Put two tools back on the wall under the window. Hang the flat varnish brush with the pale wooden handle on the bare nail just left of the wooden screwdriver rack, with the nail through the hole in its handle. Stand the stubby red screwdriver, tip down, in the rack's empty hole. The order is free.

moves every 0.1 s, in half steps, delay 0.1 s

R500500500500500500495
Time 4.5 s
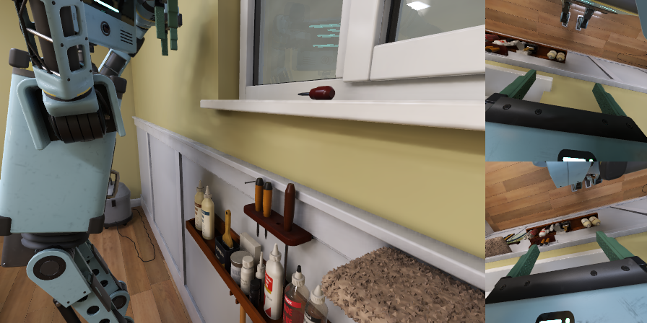C514 R454464415499600500449500586110e427447353 L438464478500600500449500586110e385445521

R506502498501504502500 L498504512
R517506493503508503494 L496508528
R531510487504516505500 L497510540
R547516478507524506494 L498510542
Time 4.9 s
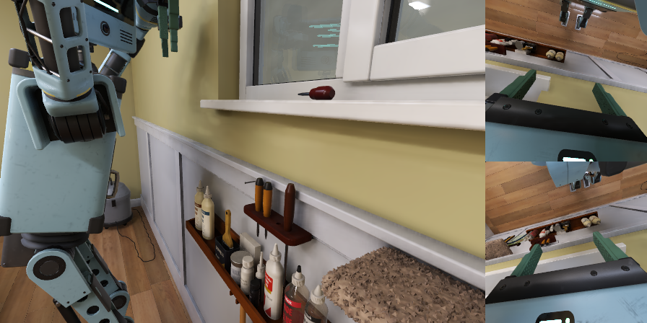C514 R457465414498600501453498588099e428447353 L437465481500600500449500586110e384445524

R559520471508530510500 L496512543
R565520469510532509495 L495512541
R566520470510534509500 L495510541
R566520470508534510494 L495510541e484504530
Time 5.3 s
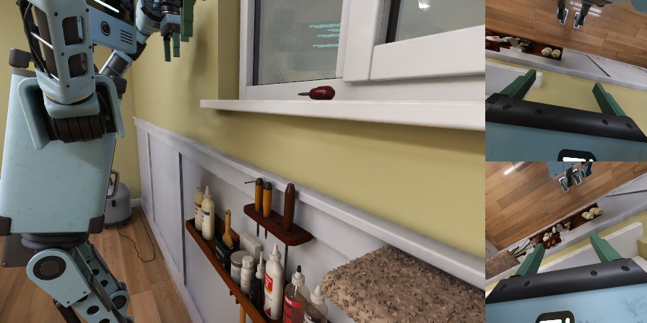C514 R469469408493599509474489596088e433452349 L437468490500600500449500586110e382447532

R564522471508534510500 L498508531
R566522470510534509495 L499504513
R567522468510534509500
R567520468510534509494
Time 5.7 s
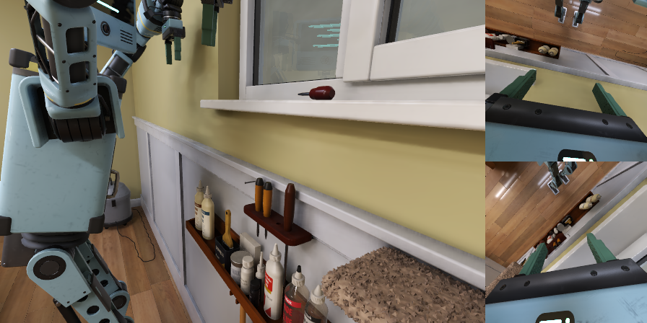C514 R484473401489598519501481598077e438456346 L436469496500600500449500586110e380448537

R566520470510534509500
R566520472508534510494e521510504
R568522472508534510500e523508508
R568520472510532509495
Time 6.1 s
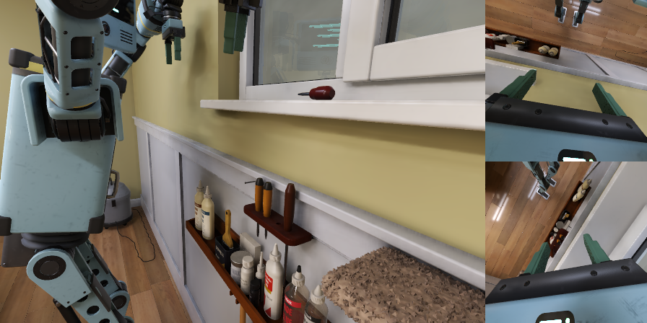C514 R498478395487595529527476593065e443460346 L436469496499600500449500586110e380448537

R568522470510534509500
R568520470510534509494
R568520472510534509500
R566520472508532510495
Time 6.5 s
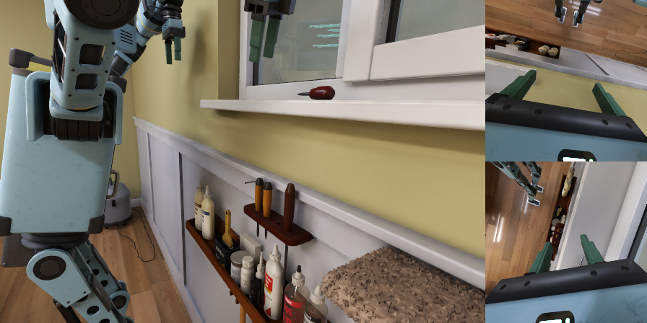C514 R515483387489591540554471579054e451463349 L436469495500600500449500586110e380448537

R568520472508534510500
R568520472510534509497
R566520472510532509500
R565518473508530510500
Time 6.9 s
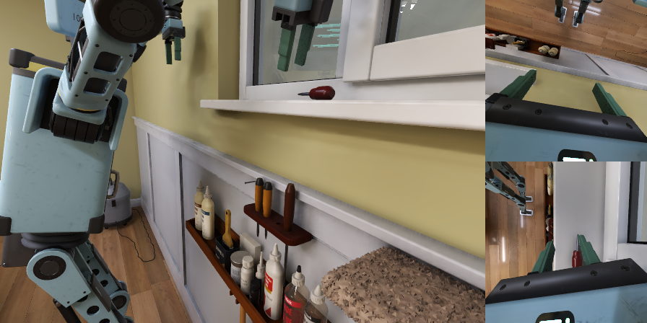C514 R529488381494587549574471561046e461467355 L436469495500600500449500586110e380448537

R554516478508526508500
R538512486506518504500
R520504492503510501500
hold
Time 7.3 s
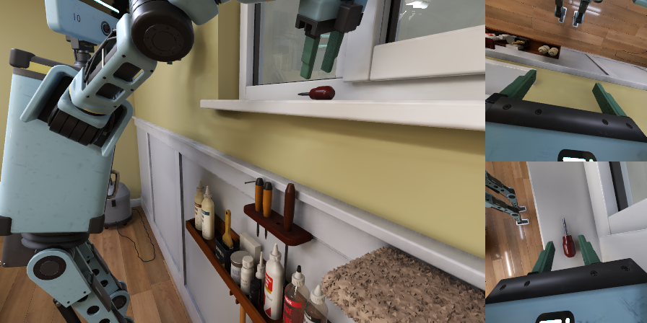C514 R538490377497585553583472549046e468471361 L436469496499600500449500586110e380448537

hold
hold
hold
R502502499500500500497 L500500500
R504510498501500502500
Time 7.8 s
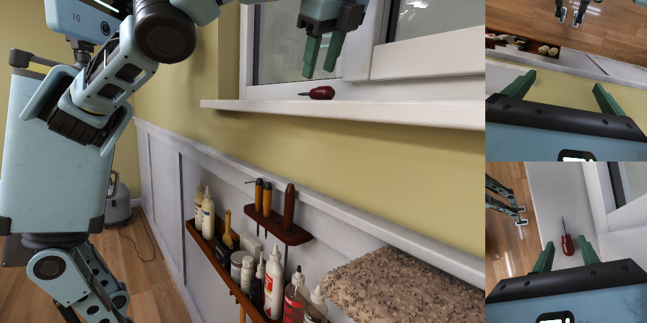C514 R538490377498585553583472548046e469472362 L436469496499600500449500586110e380448537

R506518498502500504496
R509530496502498504500
R510534498503498503495
R508532503
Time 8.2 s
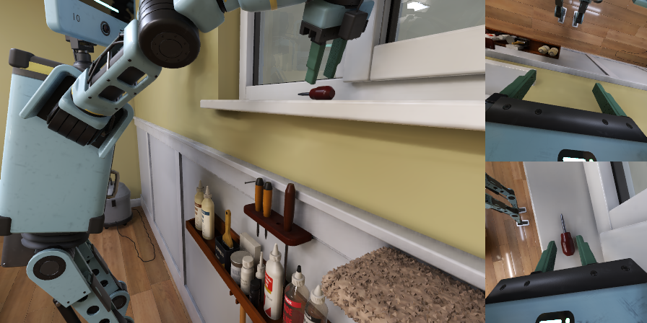C514 R539494376496584553583473548039e471474363 L436469496499600500449500586110e380448537

R503524507501500502500
R499516509
R499510507
R500506504
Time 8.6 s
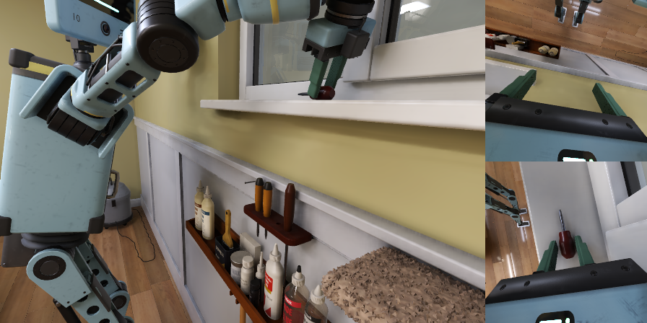C514 R540499378494584554584474548034e470476360 L436469496499600500449500586110e380448537

hold
hold
R501502502500500500466
hold
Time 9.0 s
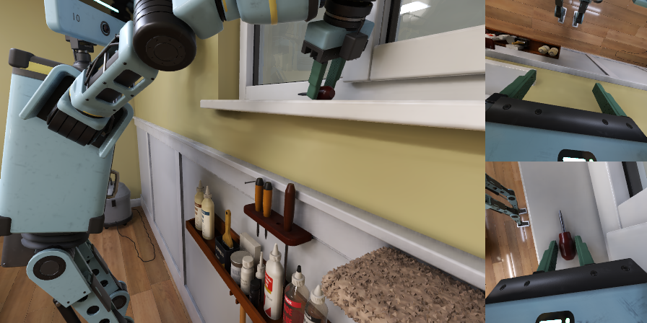C514 R540500378495584554584474548034e470475360 L436469496499600500449500586110e380448537

hold
hold
R499500498
R496490495
R488478492
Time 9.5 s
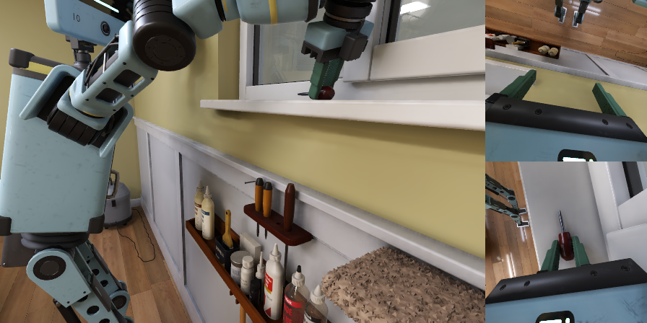C514 R540500378495584554584474548025e469475359 L436469496499600500449500586110e380448537

R480470489
R472474486
R480484489
hold
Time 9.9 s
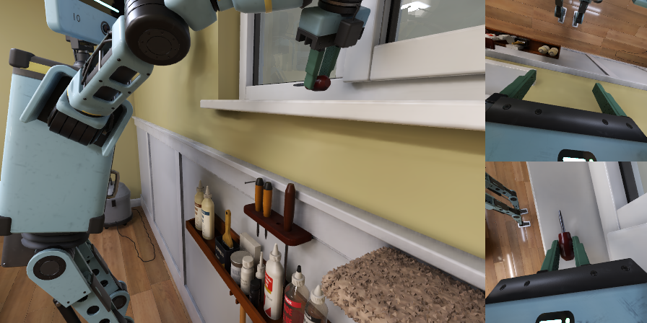C514 R536495376495584554584474548025e466473357 L436469496499600500449500586110e380447537

hold
hold
hold
hold
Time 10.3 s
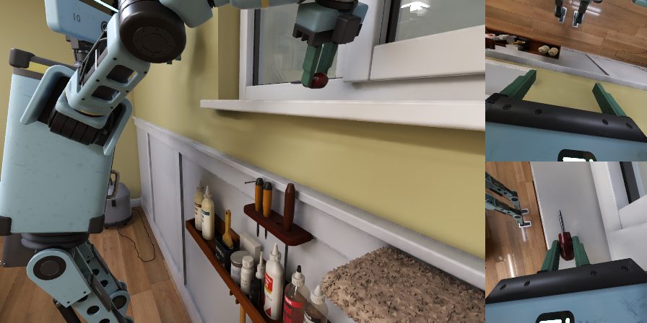C514 R535494375494584554584474548025e466473356 L436469496499600500449500586110e380448537

R491500495498498496500
R483502490496494491500
R469504483491488484500
R456506477489484479500
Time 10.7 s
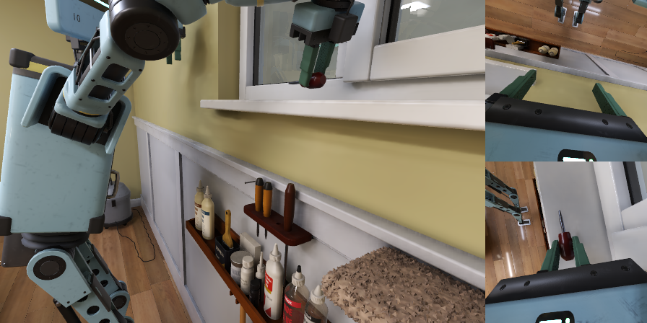C514 R534494375496585553582472550025e463472352 L436469496499600500449500586110e380448537

R448508474487480475500
R446510475487480473500
R449510476487480473500e437532433
R451514477487480473500e448540442
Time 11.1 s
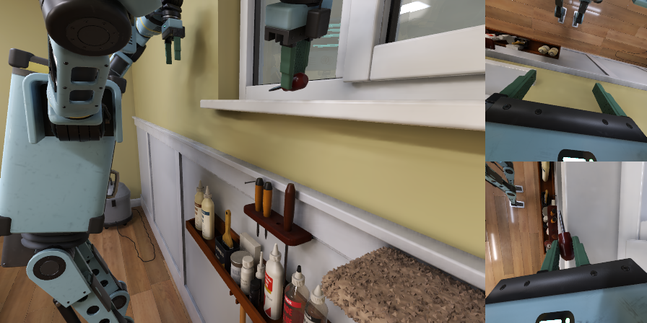C514 R523496370506589545568464564025e448475337 L436469496499600500449500586110e380448537

R463524483487478473500e455550449
R474536489487478473500
R485542495487480473500
R492550501487480473500
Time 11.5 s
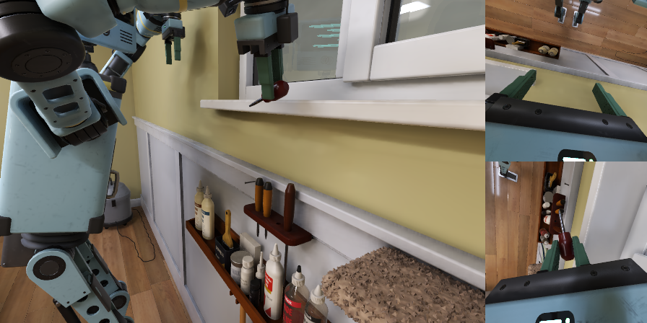C514 R515501366518591538548458577025e439485325 L436469496499600500449500586110e380448537

R493552503487480473500
R493552503487480473500
R494552500487480473500
R494554500487480473500
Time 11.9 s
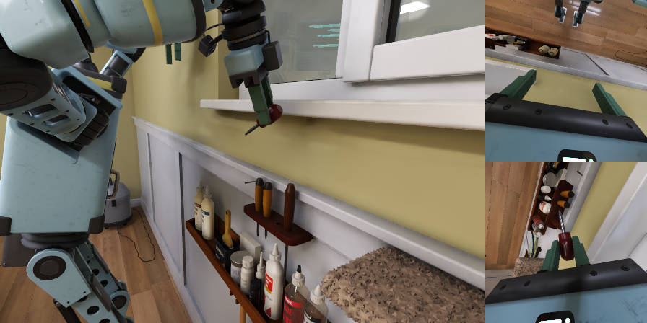C514 R513513367531589533527459587025e431493320 L436469496499600500449500586110e380448537

R494554502487480473500
R495552504487480473500
R497552503487480473500
R500548504487480473500
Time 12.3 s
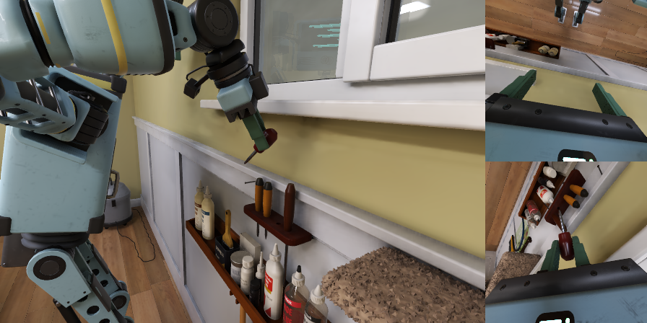C514 R512524368545585530505465593025e420494317 L436469496499600500449500586110e380448537

R503546507487480473500
R506544510486480471500
R508542510486480471500
R508540510487478473500
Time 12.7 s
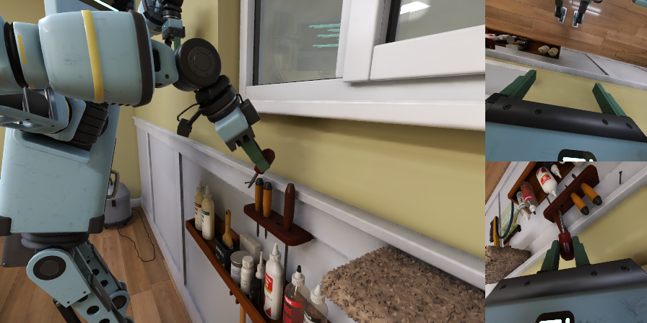C514 R513535369557577529484475596025e414495316 L436469496499600500449500586110e380448537

R508540510487480473500
R508542510487480473500
R506542510487480473500
R506540510487480473500
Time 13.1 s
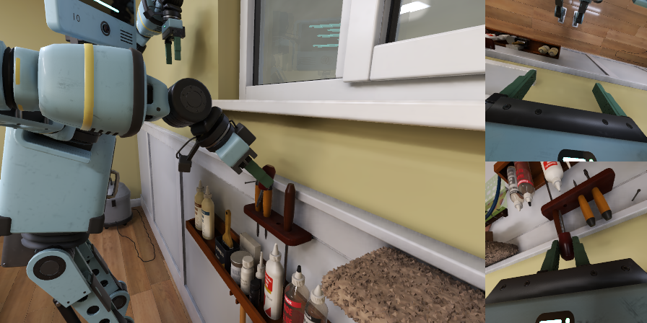C514 R515544371567567532466490593025e412496315 L436469496499600500449500586110e380448537

R506540510487480473500
R506538508487482475500
R503528507490486482500
R502518506495492487500
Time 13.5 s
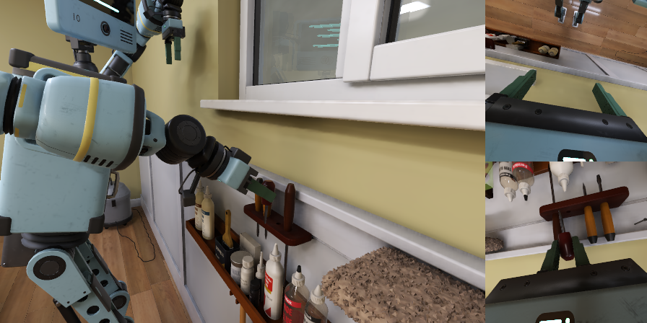C514 R516552374574556536452507587025e412500314 L436469496499600500449500586110e380448537

hold
R501502502499498498500
hold
R500500500
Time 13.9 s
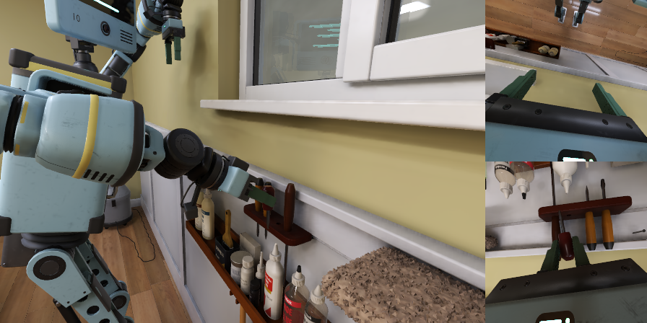C514 R516555374576553538449512585025e412503314 L436469496499600500449500586110e380448537

hold
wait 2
R499498503
R500496506501500497500
R500496511
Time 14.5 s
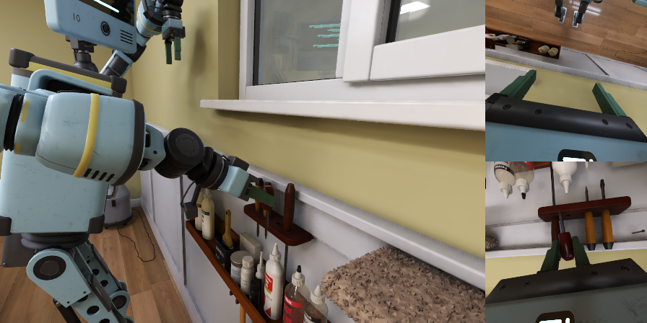C514 R516554375576553538449513585025e412503314 L436469496499600500449500586110e380448537

R501496513503500497500
R500496511503500497500
R502496510503500497500
R502496510502500495500
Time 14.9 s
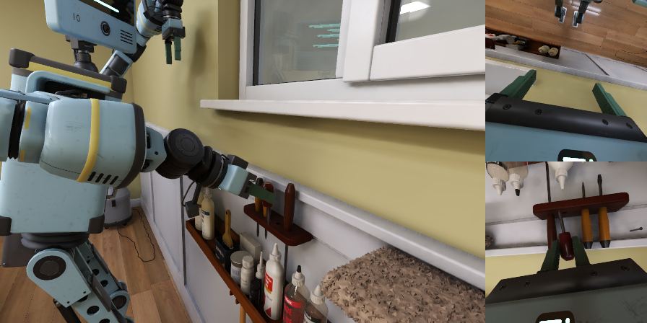C514 R516554377577550539449512585025e412506313 L436469496499600500449500586110e380448537

R502498510
R504498509501500497500
R508498508503500497500
R508500508503500497500
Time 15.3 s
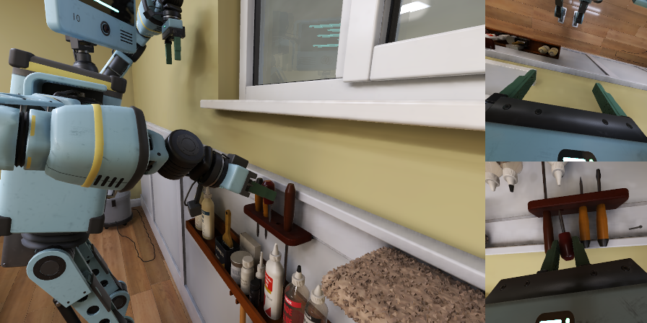C514 R517553379579547540449513585025e412509313 L436469496499600500449500586110e380448537

R508500510503500497500
R508502510502500495500
R509502507
R508504503
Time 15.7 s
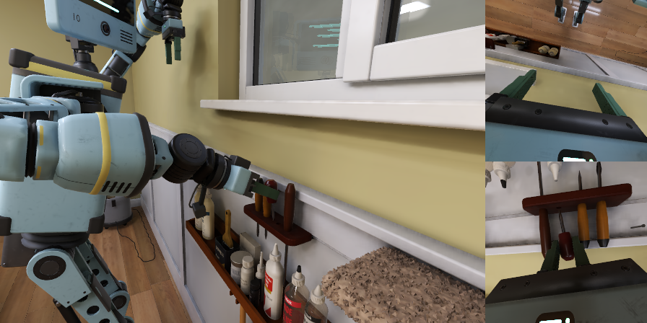C514 R519553381580544541450513586025e414513313 L436469496499600500449500586110e380448537

R507506501
R507508501
R508508503
R506508504
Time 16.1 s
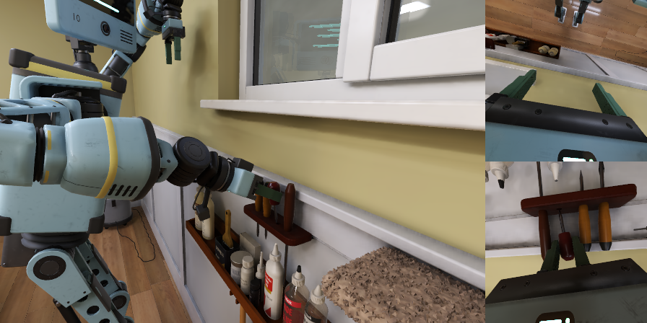C514 R521555382580544541450513586025e416515313 L436469496499600500449500586110e380448537

R504510500
R502510499
R502508499
R500508500
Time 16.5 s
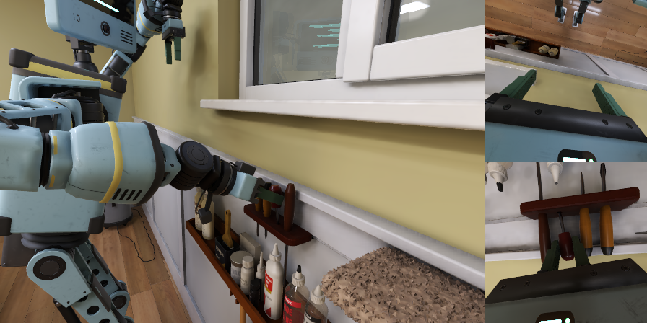C514 R521557382580544541450513586025e417516314 L436469496499600500449500586110e380448537

R500506500
hold
hold
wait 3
R502508499
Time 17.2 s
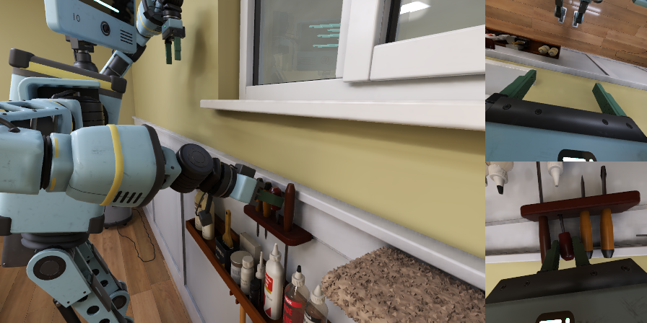C514 R522558382580544541450513586025e418517314 L436469496499600500449500586110e380448537

R502518499
R504528498
R504532498
R503530497
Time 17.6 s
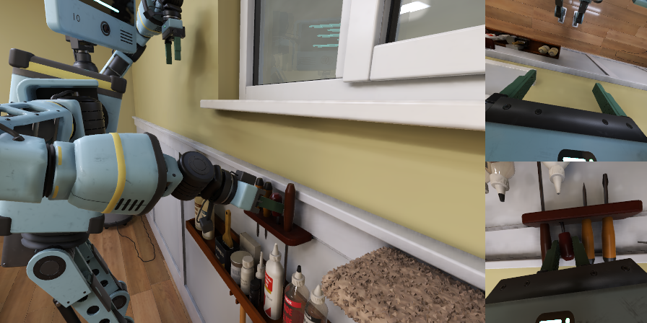C514 R522563381580544541450513586025e418520314 L436469496499600500449500586110e380448537

R503522497500500500510
R500512500500500500505
hold
hold
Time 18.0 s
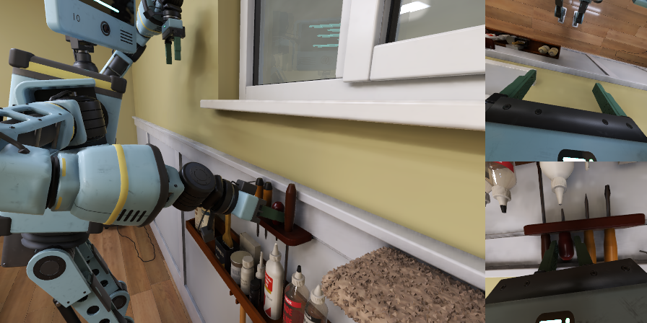C514 R522566381580544541450513586030e419521314 L436469496499600500449500586110e380448537

hold
hold
hold
hold
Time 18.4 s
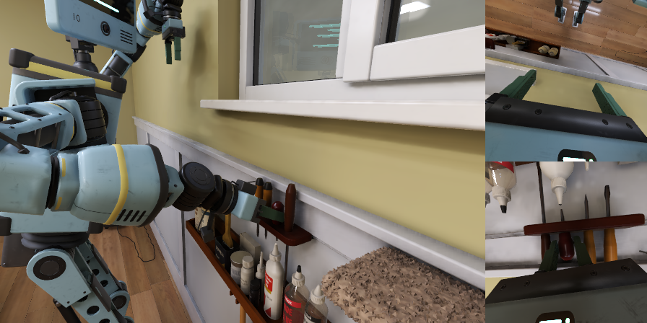C514 R522566381580544541450513586030e419521314 L436469496499600500449500586110e380448537

R490498496
R479496491
R465496489500500504500
R456500488498502510500e463476494
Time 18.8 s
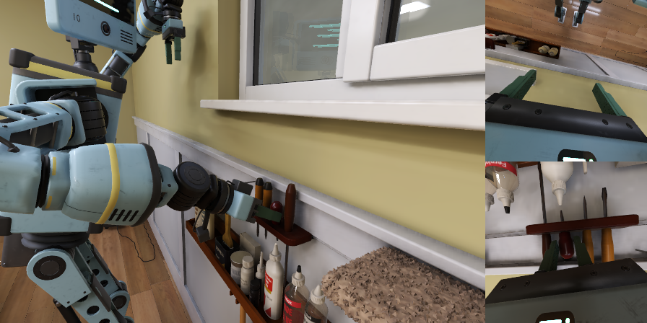C514 R519565380580544541450513586030e416521314 L436469496499600500449500586110e380448537

R454508498492502518500e482468499
R457514511489502526503e506452500
R460522523489502531500e528452504
R459528532488502533505e540464507
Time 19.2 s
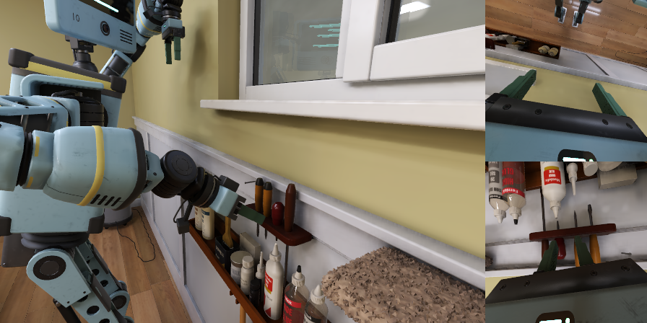C514 R510567380573558536449510586033e412513313 L436469495500600500449500586110e380447537

R458536550487502536500e555492507
R457542568488502533505e574510512
R456548581489502531500e596518523
R454552586489502531500e610524534
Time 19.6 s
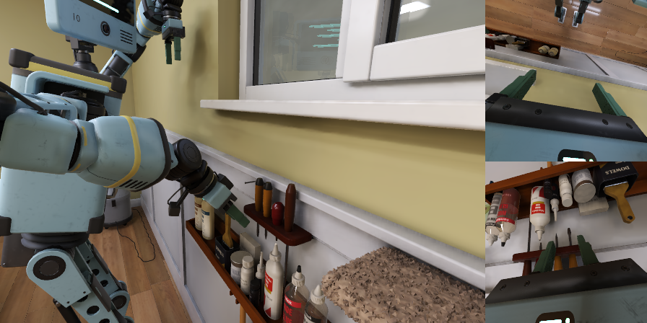C514 R500576392556577529449505586043e424510315 L436469496499600500449500586110e380448537

R454548588488502529500
R456544588491502525500
R460536582494500518500
R461530573495500513500
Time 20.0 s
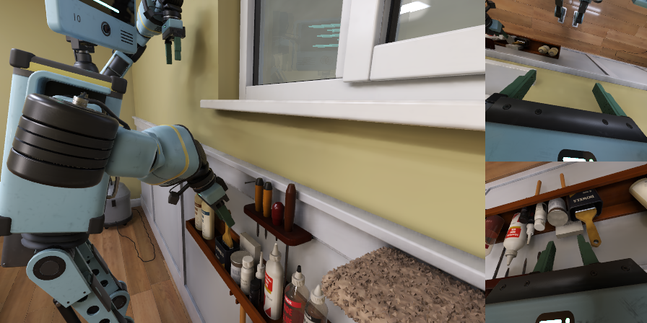C514 R489587413539589522449501586043e453518328 L436469496499600500449500586110e380448537

R469522556497500508500
R481514538500500504500
R491508519
R496502506
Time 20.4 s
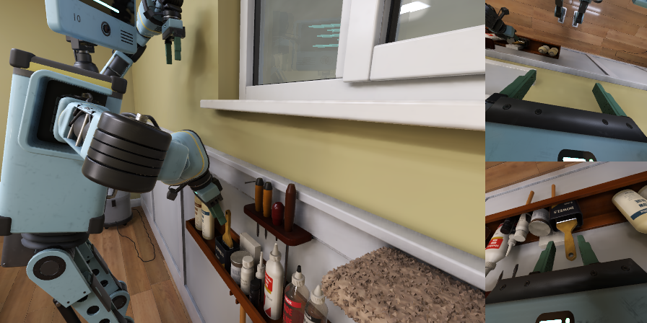C514 R485590422535591521450500586043e463522336 L436469496499600500449500586110e380448537

hold
hold
hold
R511506506502500495496
R521512513506500489491
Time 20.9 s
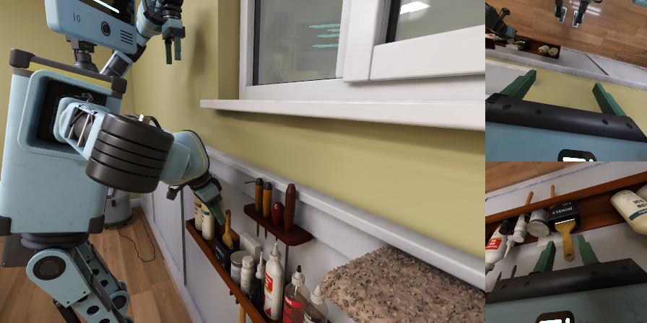C514 R485590422536591521450500586042e463522336 L436469496499600500449500586110e380448537

R527518517508500484500
R527520519510500483500
R521516515509500485500
R515510509507500491500
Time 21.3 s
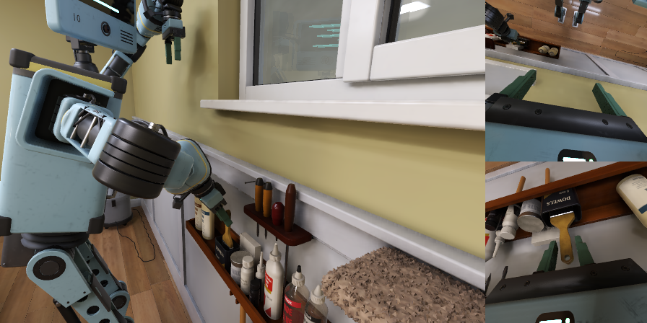C514 R491594426547584527450500586034e465525338 L436469496499600500449500586110e380448537

hold
hold
R500500500
R500500500499500498466
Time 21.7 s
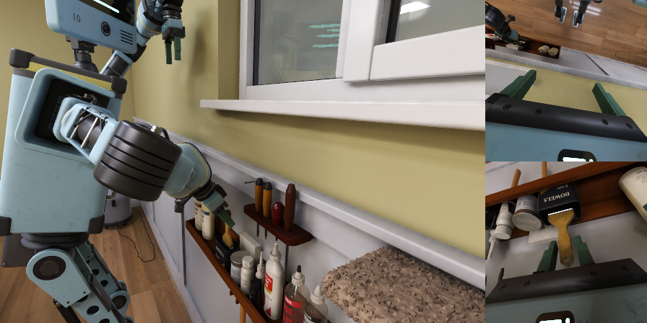C514 R492595427548583528450500586034e465525338 L436469496499600500449500586110e380448537

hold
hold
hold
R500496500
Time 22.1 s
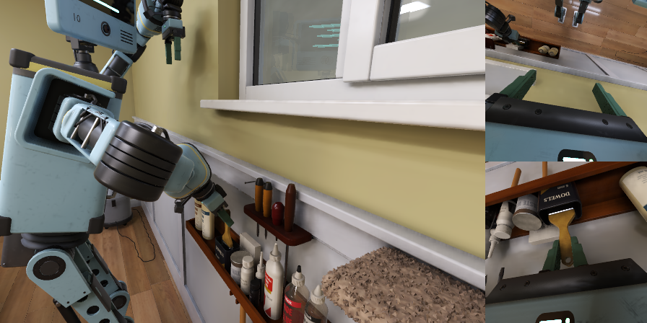C514 R492595427549583528450500586020e465525338 L436469496499600500449500586110e380448537

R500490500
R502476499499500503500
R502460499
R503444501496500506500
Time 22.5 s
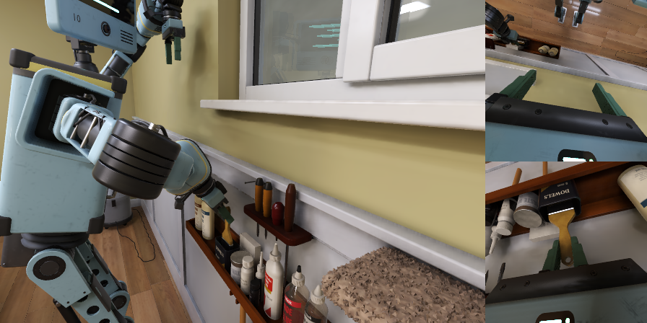C514 R492591427548583528450500586021e464524337 L436469496499600500449500586110e380448537

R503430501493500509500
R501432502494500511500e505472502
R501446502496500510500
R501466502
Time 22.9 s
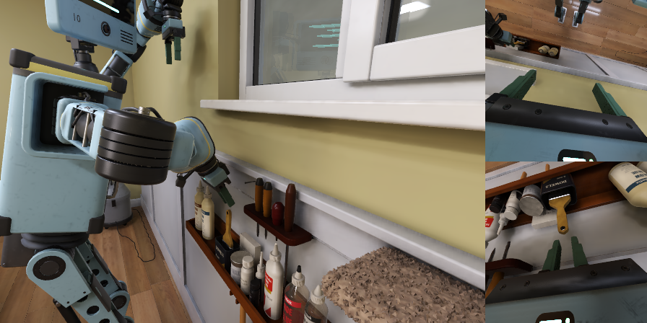C514 R492577427542587525449500586017e464519337 L436469496499600500449500586110e380448537

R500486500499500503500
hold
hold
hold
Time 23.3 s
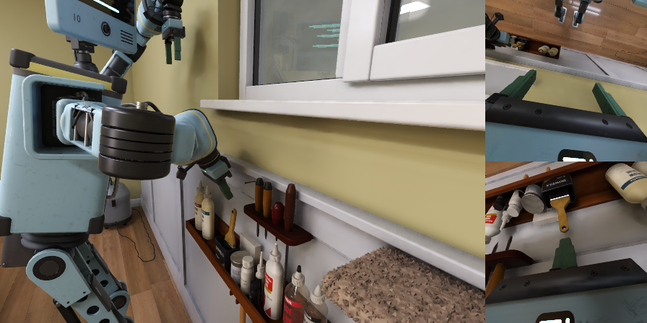C514 R492574427540588524449500586000e465518337 L436469496499600500449500586110e380448537

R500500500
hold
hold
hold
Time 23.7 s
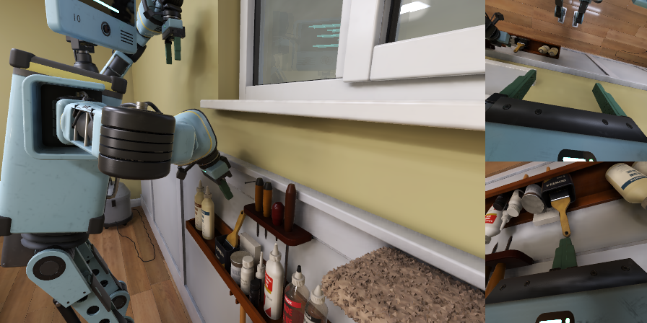C514 R492574427541588524449500586000e465518337 L436469496499600500449500586110e380448537

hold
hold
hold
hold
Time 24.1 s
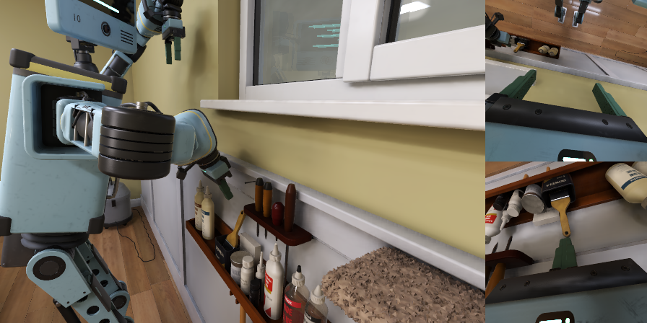C514 R492574427541588524449500586000e465518337 L436469496499600500449500586110e380448537

hold
R503510501500500500540
R506520504500500500540
R511532506500500500540
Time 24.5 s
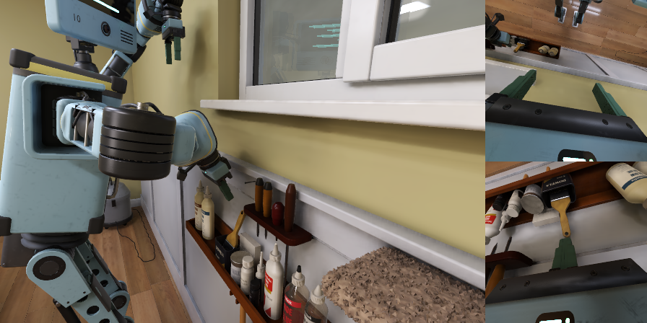C514 R493576427540588524449500586006e465518337 L436469496499600500449500586110e380448537

R515542509501500497529
R517548510
R517550510501500497496
R522552510501500497500
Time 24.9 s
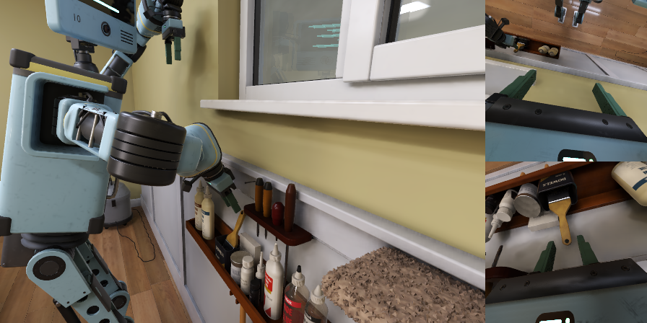C514 R496585429542588524450500586042e467521340 L436469496499600500449500586110e380448537

R522552512501500497492
R520546511501500497500
R514538507
R509526505
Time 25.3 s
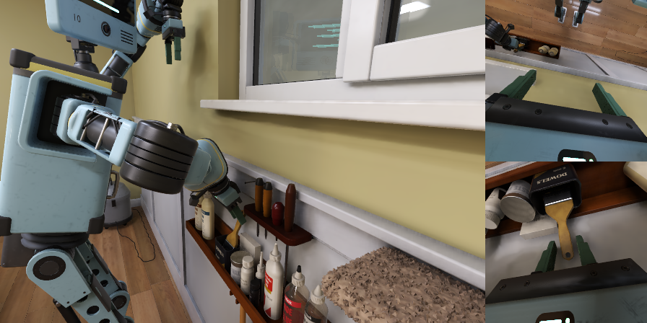C514 R500596432543587525449500586034e470525344 L436469496499600500449500586110e380448537

R506518504
hold
hold
hold
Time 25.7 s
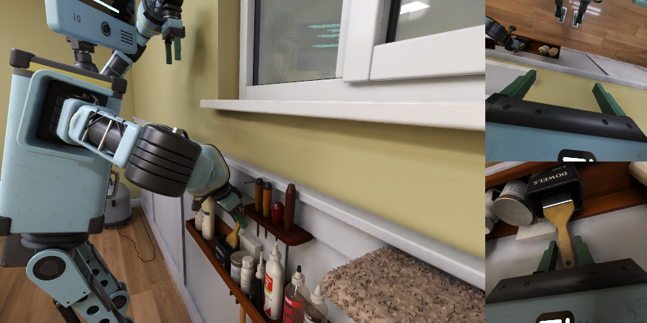C514 R501599432543587525449500586034e471527345 L436469496499600500449500586110e380448537

R500500500500500500466
hold
hold
hold
R499496498502500499500
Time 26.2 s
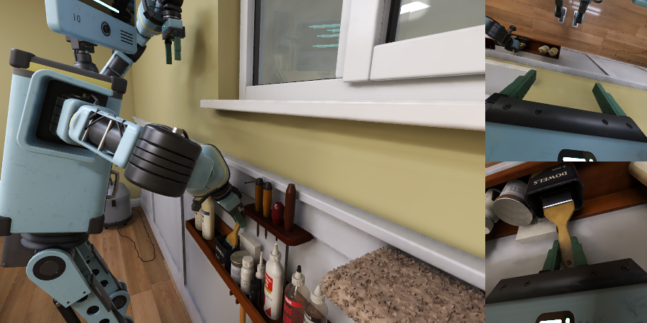C514 R501599432543587525450500586020e471527345 L436469496499600500449500586110e380448537

R497490497503500497500
R494478496503500492500
R491464495504500490500
R490448496505500491500
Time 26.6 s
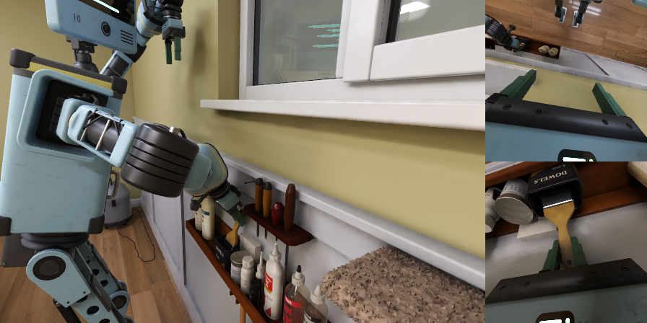C514 R501597432546585526449500586020e470526344 L436469496499600500449500586110e380448537

R491434495506500493500
R494428496504500494500
R494428496
R495438498501500497500
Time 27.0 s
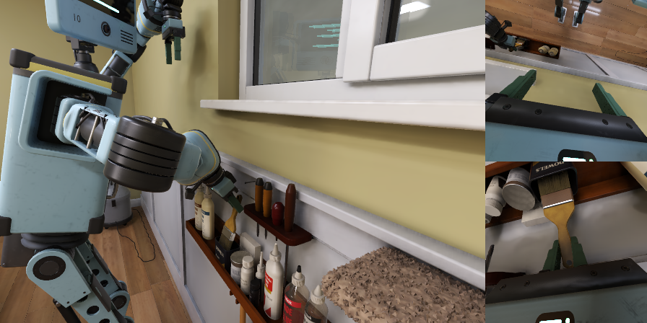C514 R499583431550581530449500586020e466522339 L436469496499600500449500586110e380448537

R496454500
R497474499500500500500
hold
R500498500
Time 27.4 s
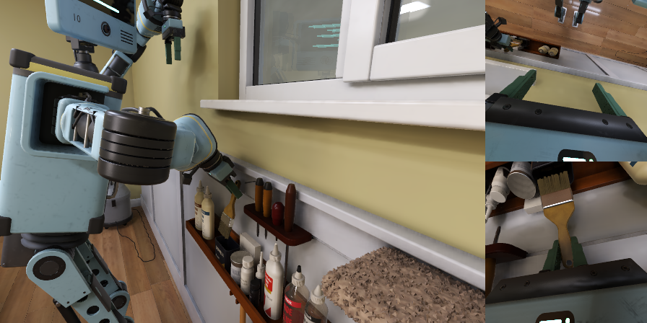C514 R498573430551580530449500586020e465519337 L436469496499600500449500586110e380448537

hold
hold
R498496486499500503500
R498490468498500505500
R497486451496500506500
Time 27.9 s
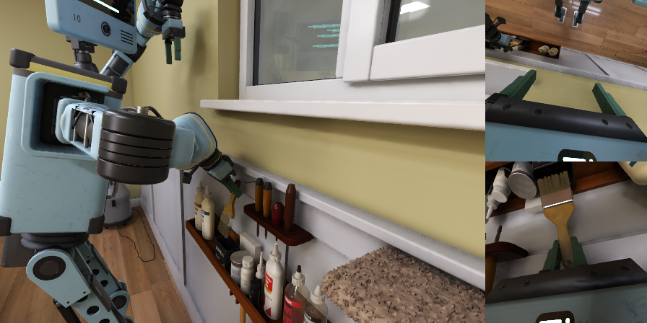C514 R498572429551581529449500586020e464519336 L436469496499600500449500586110e380448537

R498484442496500506500
R506482446500500500500
R514484455504500494500
R515488468505500491500
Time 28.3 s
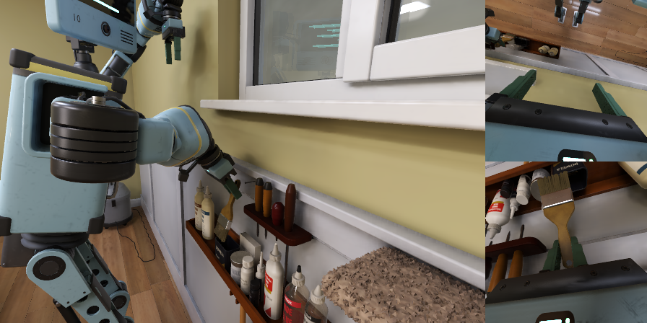C514 R498569418548583528449500586020e453516328 L436469496499600500449500586110e380448537

R512492478503500492500
hold
R501500497
hold
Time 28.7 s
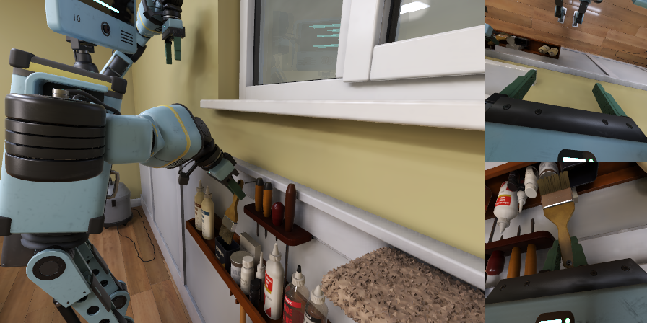C514 R500567413552580530449500586020e447514323 L436469496499600500449500586110e380448537

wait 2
R503500501502500499500
R505500502503500497500
R509500501504500494500
R510500502504500494500
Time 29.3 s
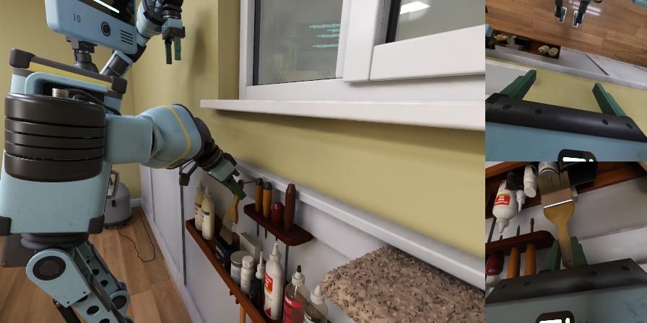C514 R501567413554578532449500586020e446514323 L436469496499600500449500586110e380448537

R510502502504500494500
R510502504503500492500
R511500506505500491500
R509500507505500491500
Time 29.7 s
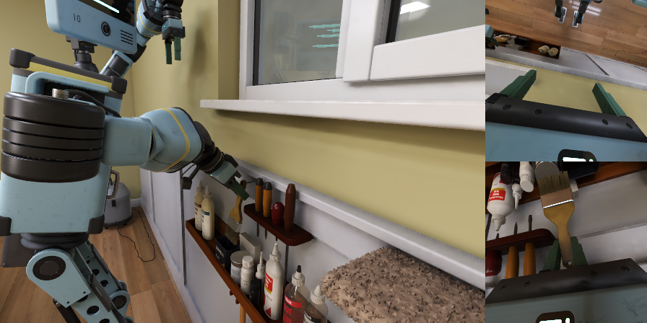C514 R503568414557575533449500586020e446515323 L436469496499600500449500586110e380448537

R510500504505500491500
R511500506505500491500
R510502504504500494500
R509500507504500494500
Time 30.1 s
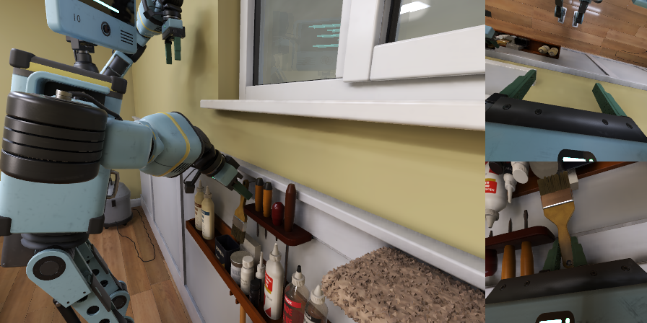C514 R505568415562570536449500586020e447515323 L436469496499600500449500586110e380448537

R509500507505500491500
R509498507505500491500
R509498505503500492500
R509500505502500495500
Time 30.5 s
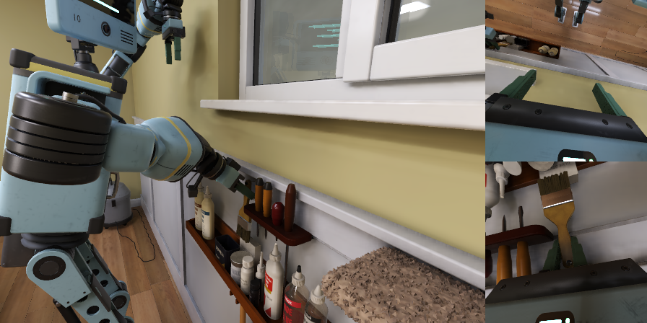C514 R507568417565565539449500586020e447515324 L436469496499600500449500586110e380448537

R506500504503500497500
hold
hold
R500502500
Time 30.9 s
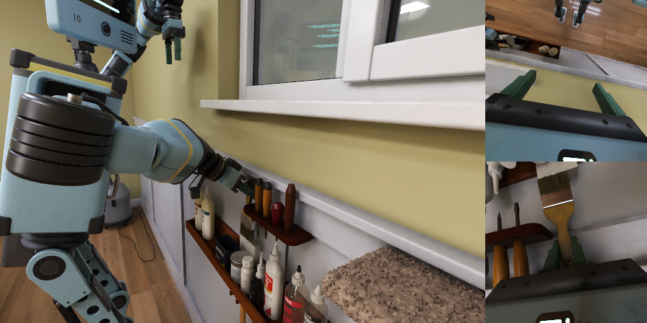C514 R509568417567562540449500586020e448515324 L436469496499600500449500586110e380448537

R500506500500500500514
hold
hold
hold
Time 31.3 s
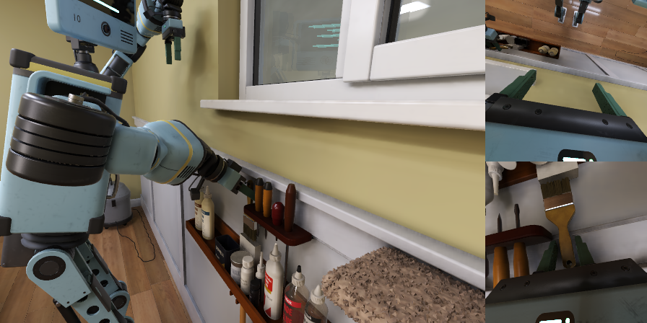C514 R509568417567562540449500586034e448516324 L436469496499600500449500586110e380448537

R497500499
R493500494496500506500
R485500489492500512500
R474498485489500520500
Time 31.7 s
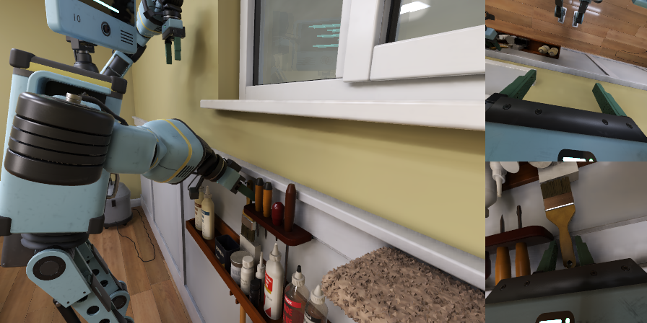C514 R507568416565566538449500586034e447515324 L436469496499600500449500586110e380448537

R467498477485502526500e491500493
R469494461485500526500e474500485
R473488446488500522500e459498480
R480482430491500519500
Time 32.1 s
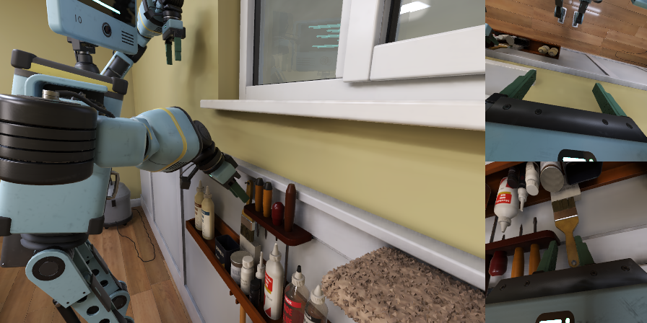C514 R501567410553579531450500586034e444515322 L436469496499600500449500586110e381448537

R483484423490500517500
R488486434492500512500
R492488454495500509500
R496494476
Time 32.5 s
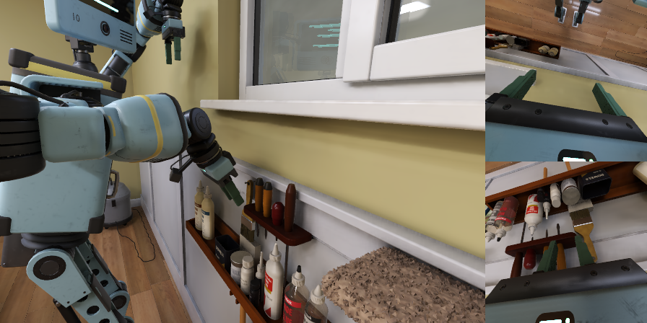C514 R498564395544586526450500586034e432513317 L436469496499600500449500586110e380448537

R499498492
hold
hold
hold
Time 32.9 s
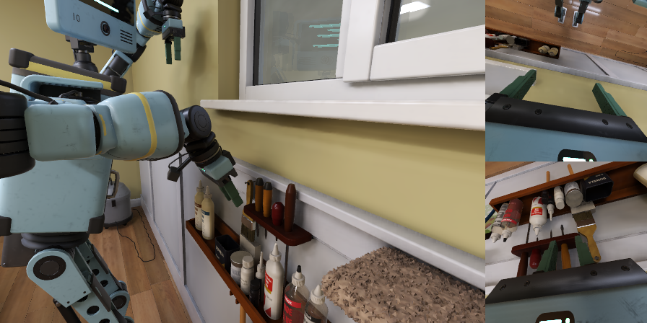C514 R498563393543586525450500586034e429513316 L436469496499600500449500586110e380448537

hold
hold
hold
hold
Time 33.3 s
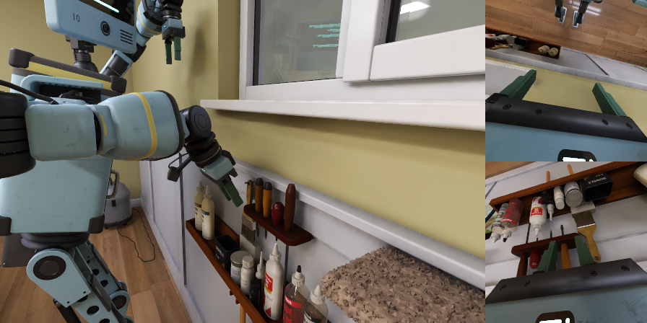C514 R498563393543586525450500586034e429513316 L436469496499600500449500586110e380448537

hold
hold
hold
hold
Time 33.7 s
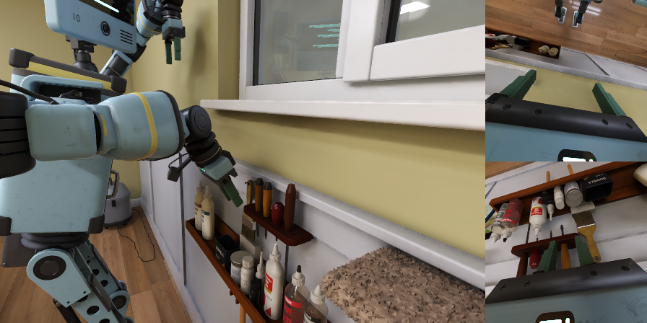C514 R498563393543586525450500586034e429513316 L436469496499600500449500586110e380448537

hold
hold
hold
hold
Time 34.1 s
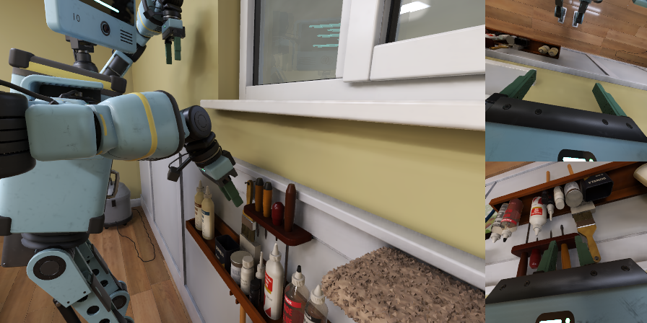C514 R498563393543586525450500586034e429513316 L436469496499600500449500586110e380448537

hold
hold
hold
hold
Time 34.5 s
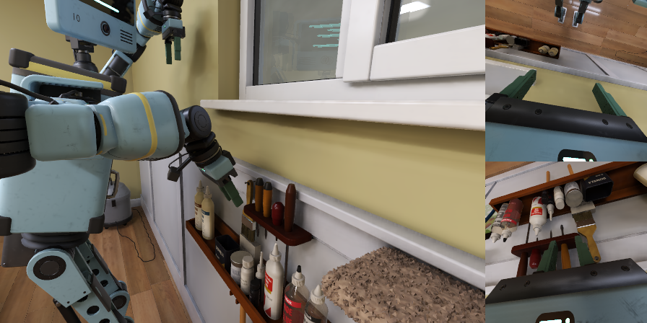C514 R498563393543586525450500586034e429513316 L436469496499600500449500586110e380448537

hold
hold
hold
hold
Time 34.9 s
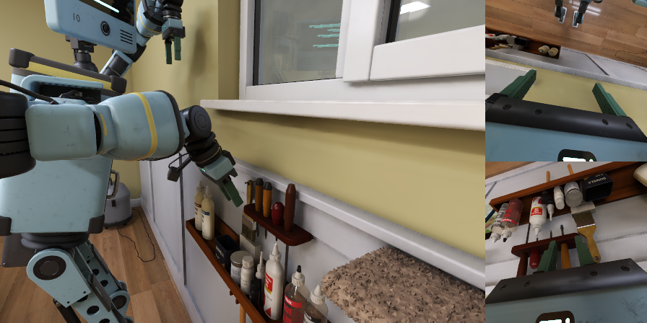C514 R498563393543586525450500586034e429513316 L436469496499600500449500586110e380448537

hold
hold
hold
hold
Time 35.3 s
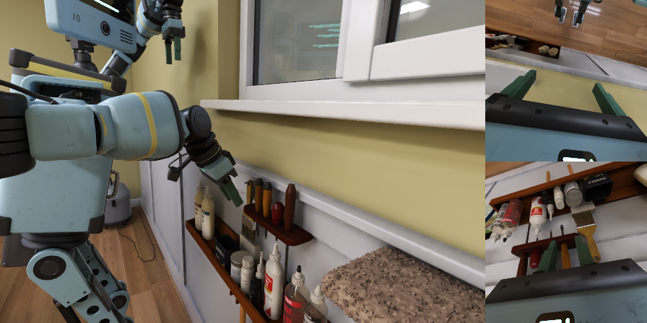C514 R498563393543586525450500586034e429513316 L436469496499600500449500586110e380448537

hold
hold
hold
hold
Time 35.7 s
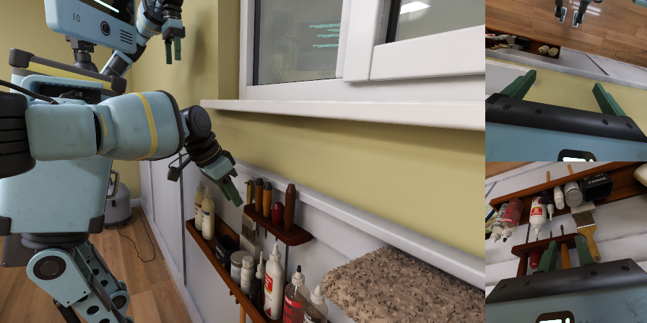C514 R498563393543586525450500586034e429513316 L436469496499600500449500586110e380448537

hold
hold
hold
hold
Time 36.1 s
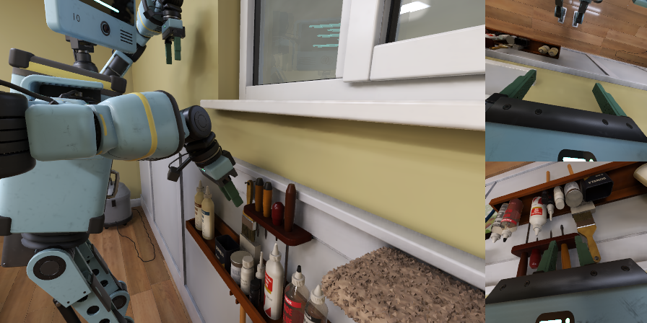C514 R498563393543586525450500586034e429513316 L436469496499600500449500586110e380448537

done
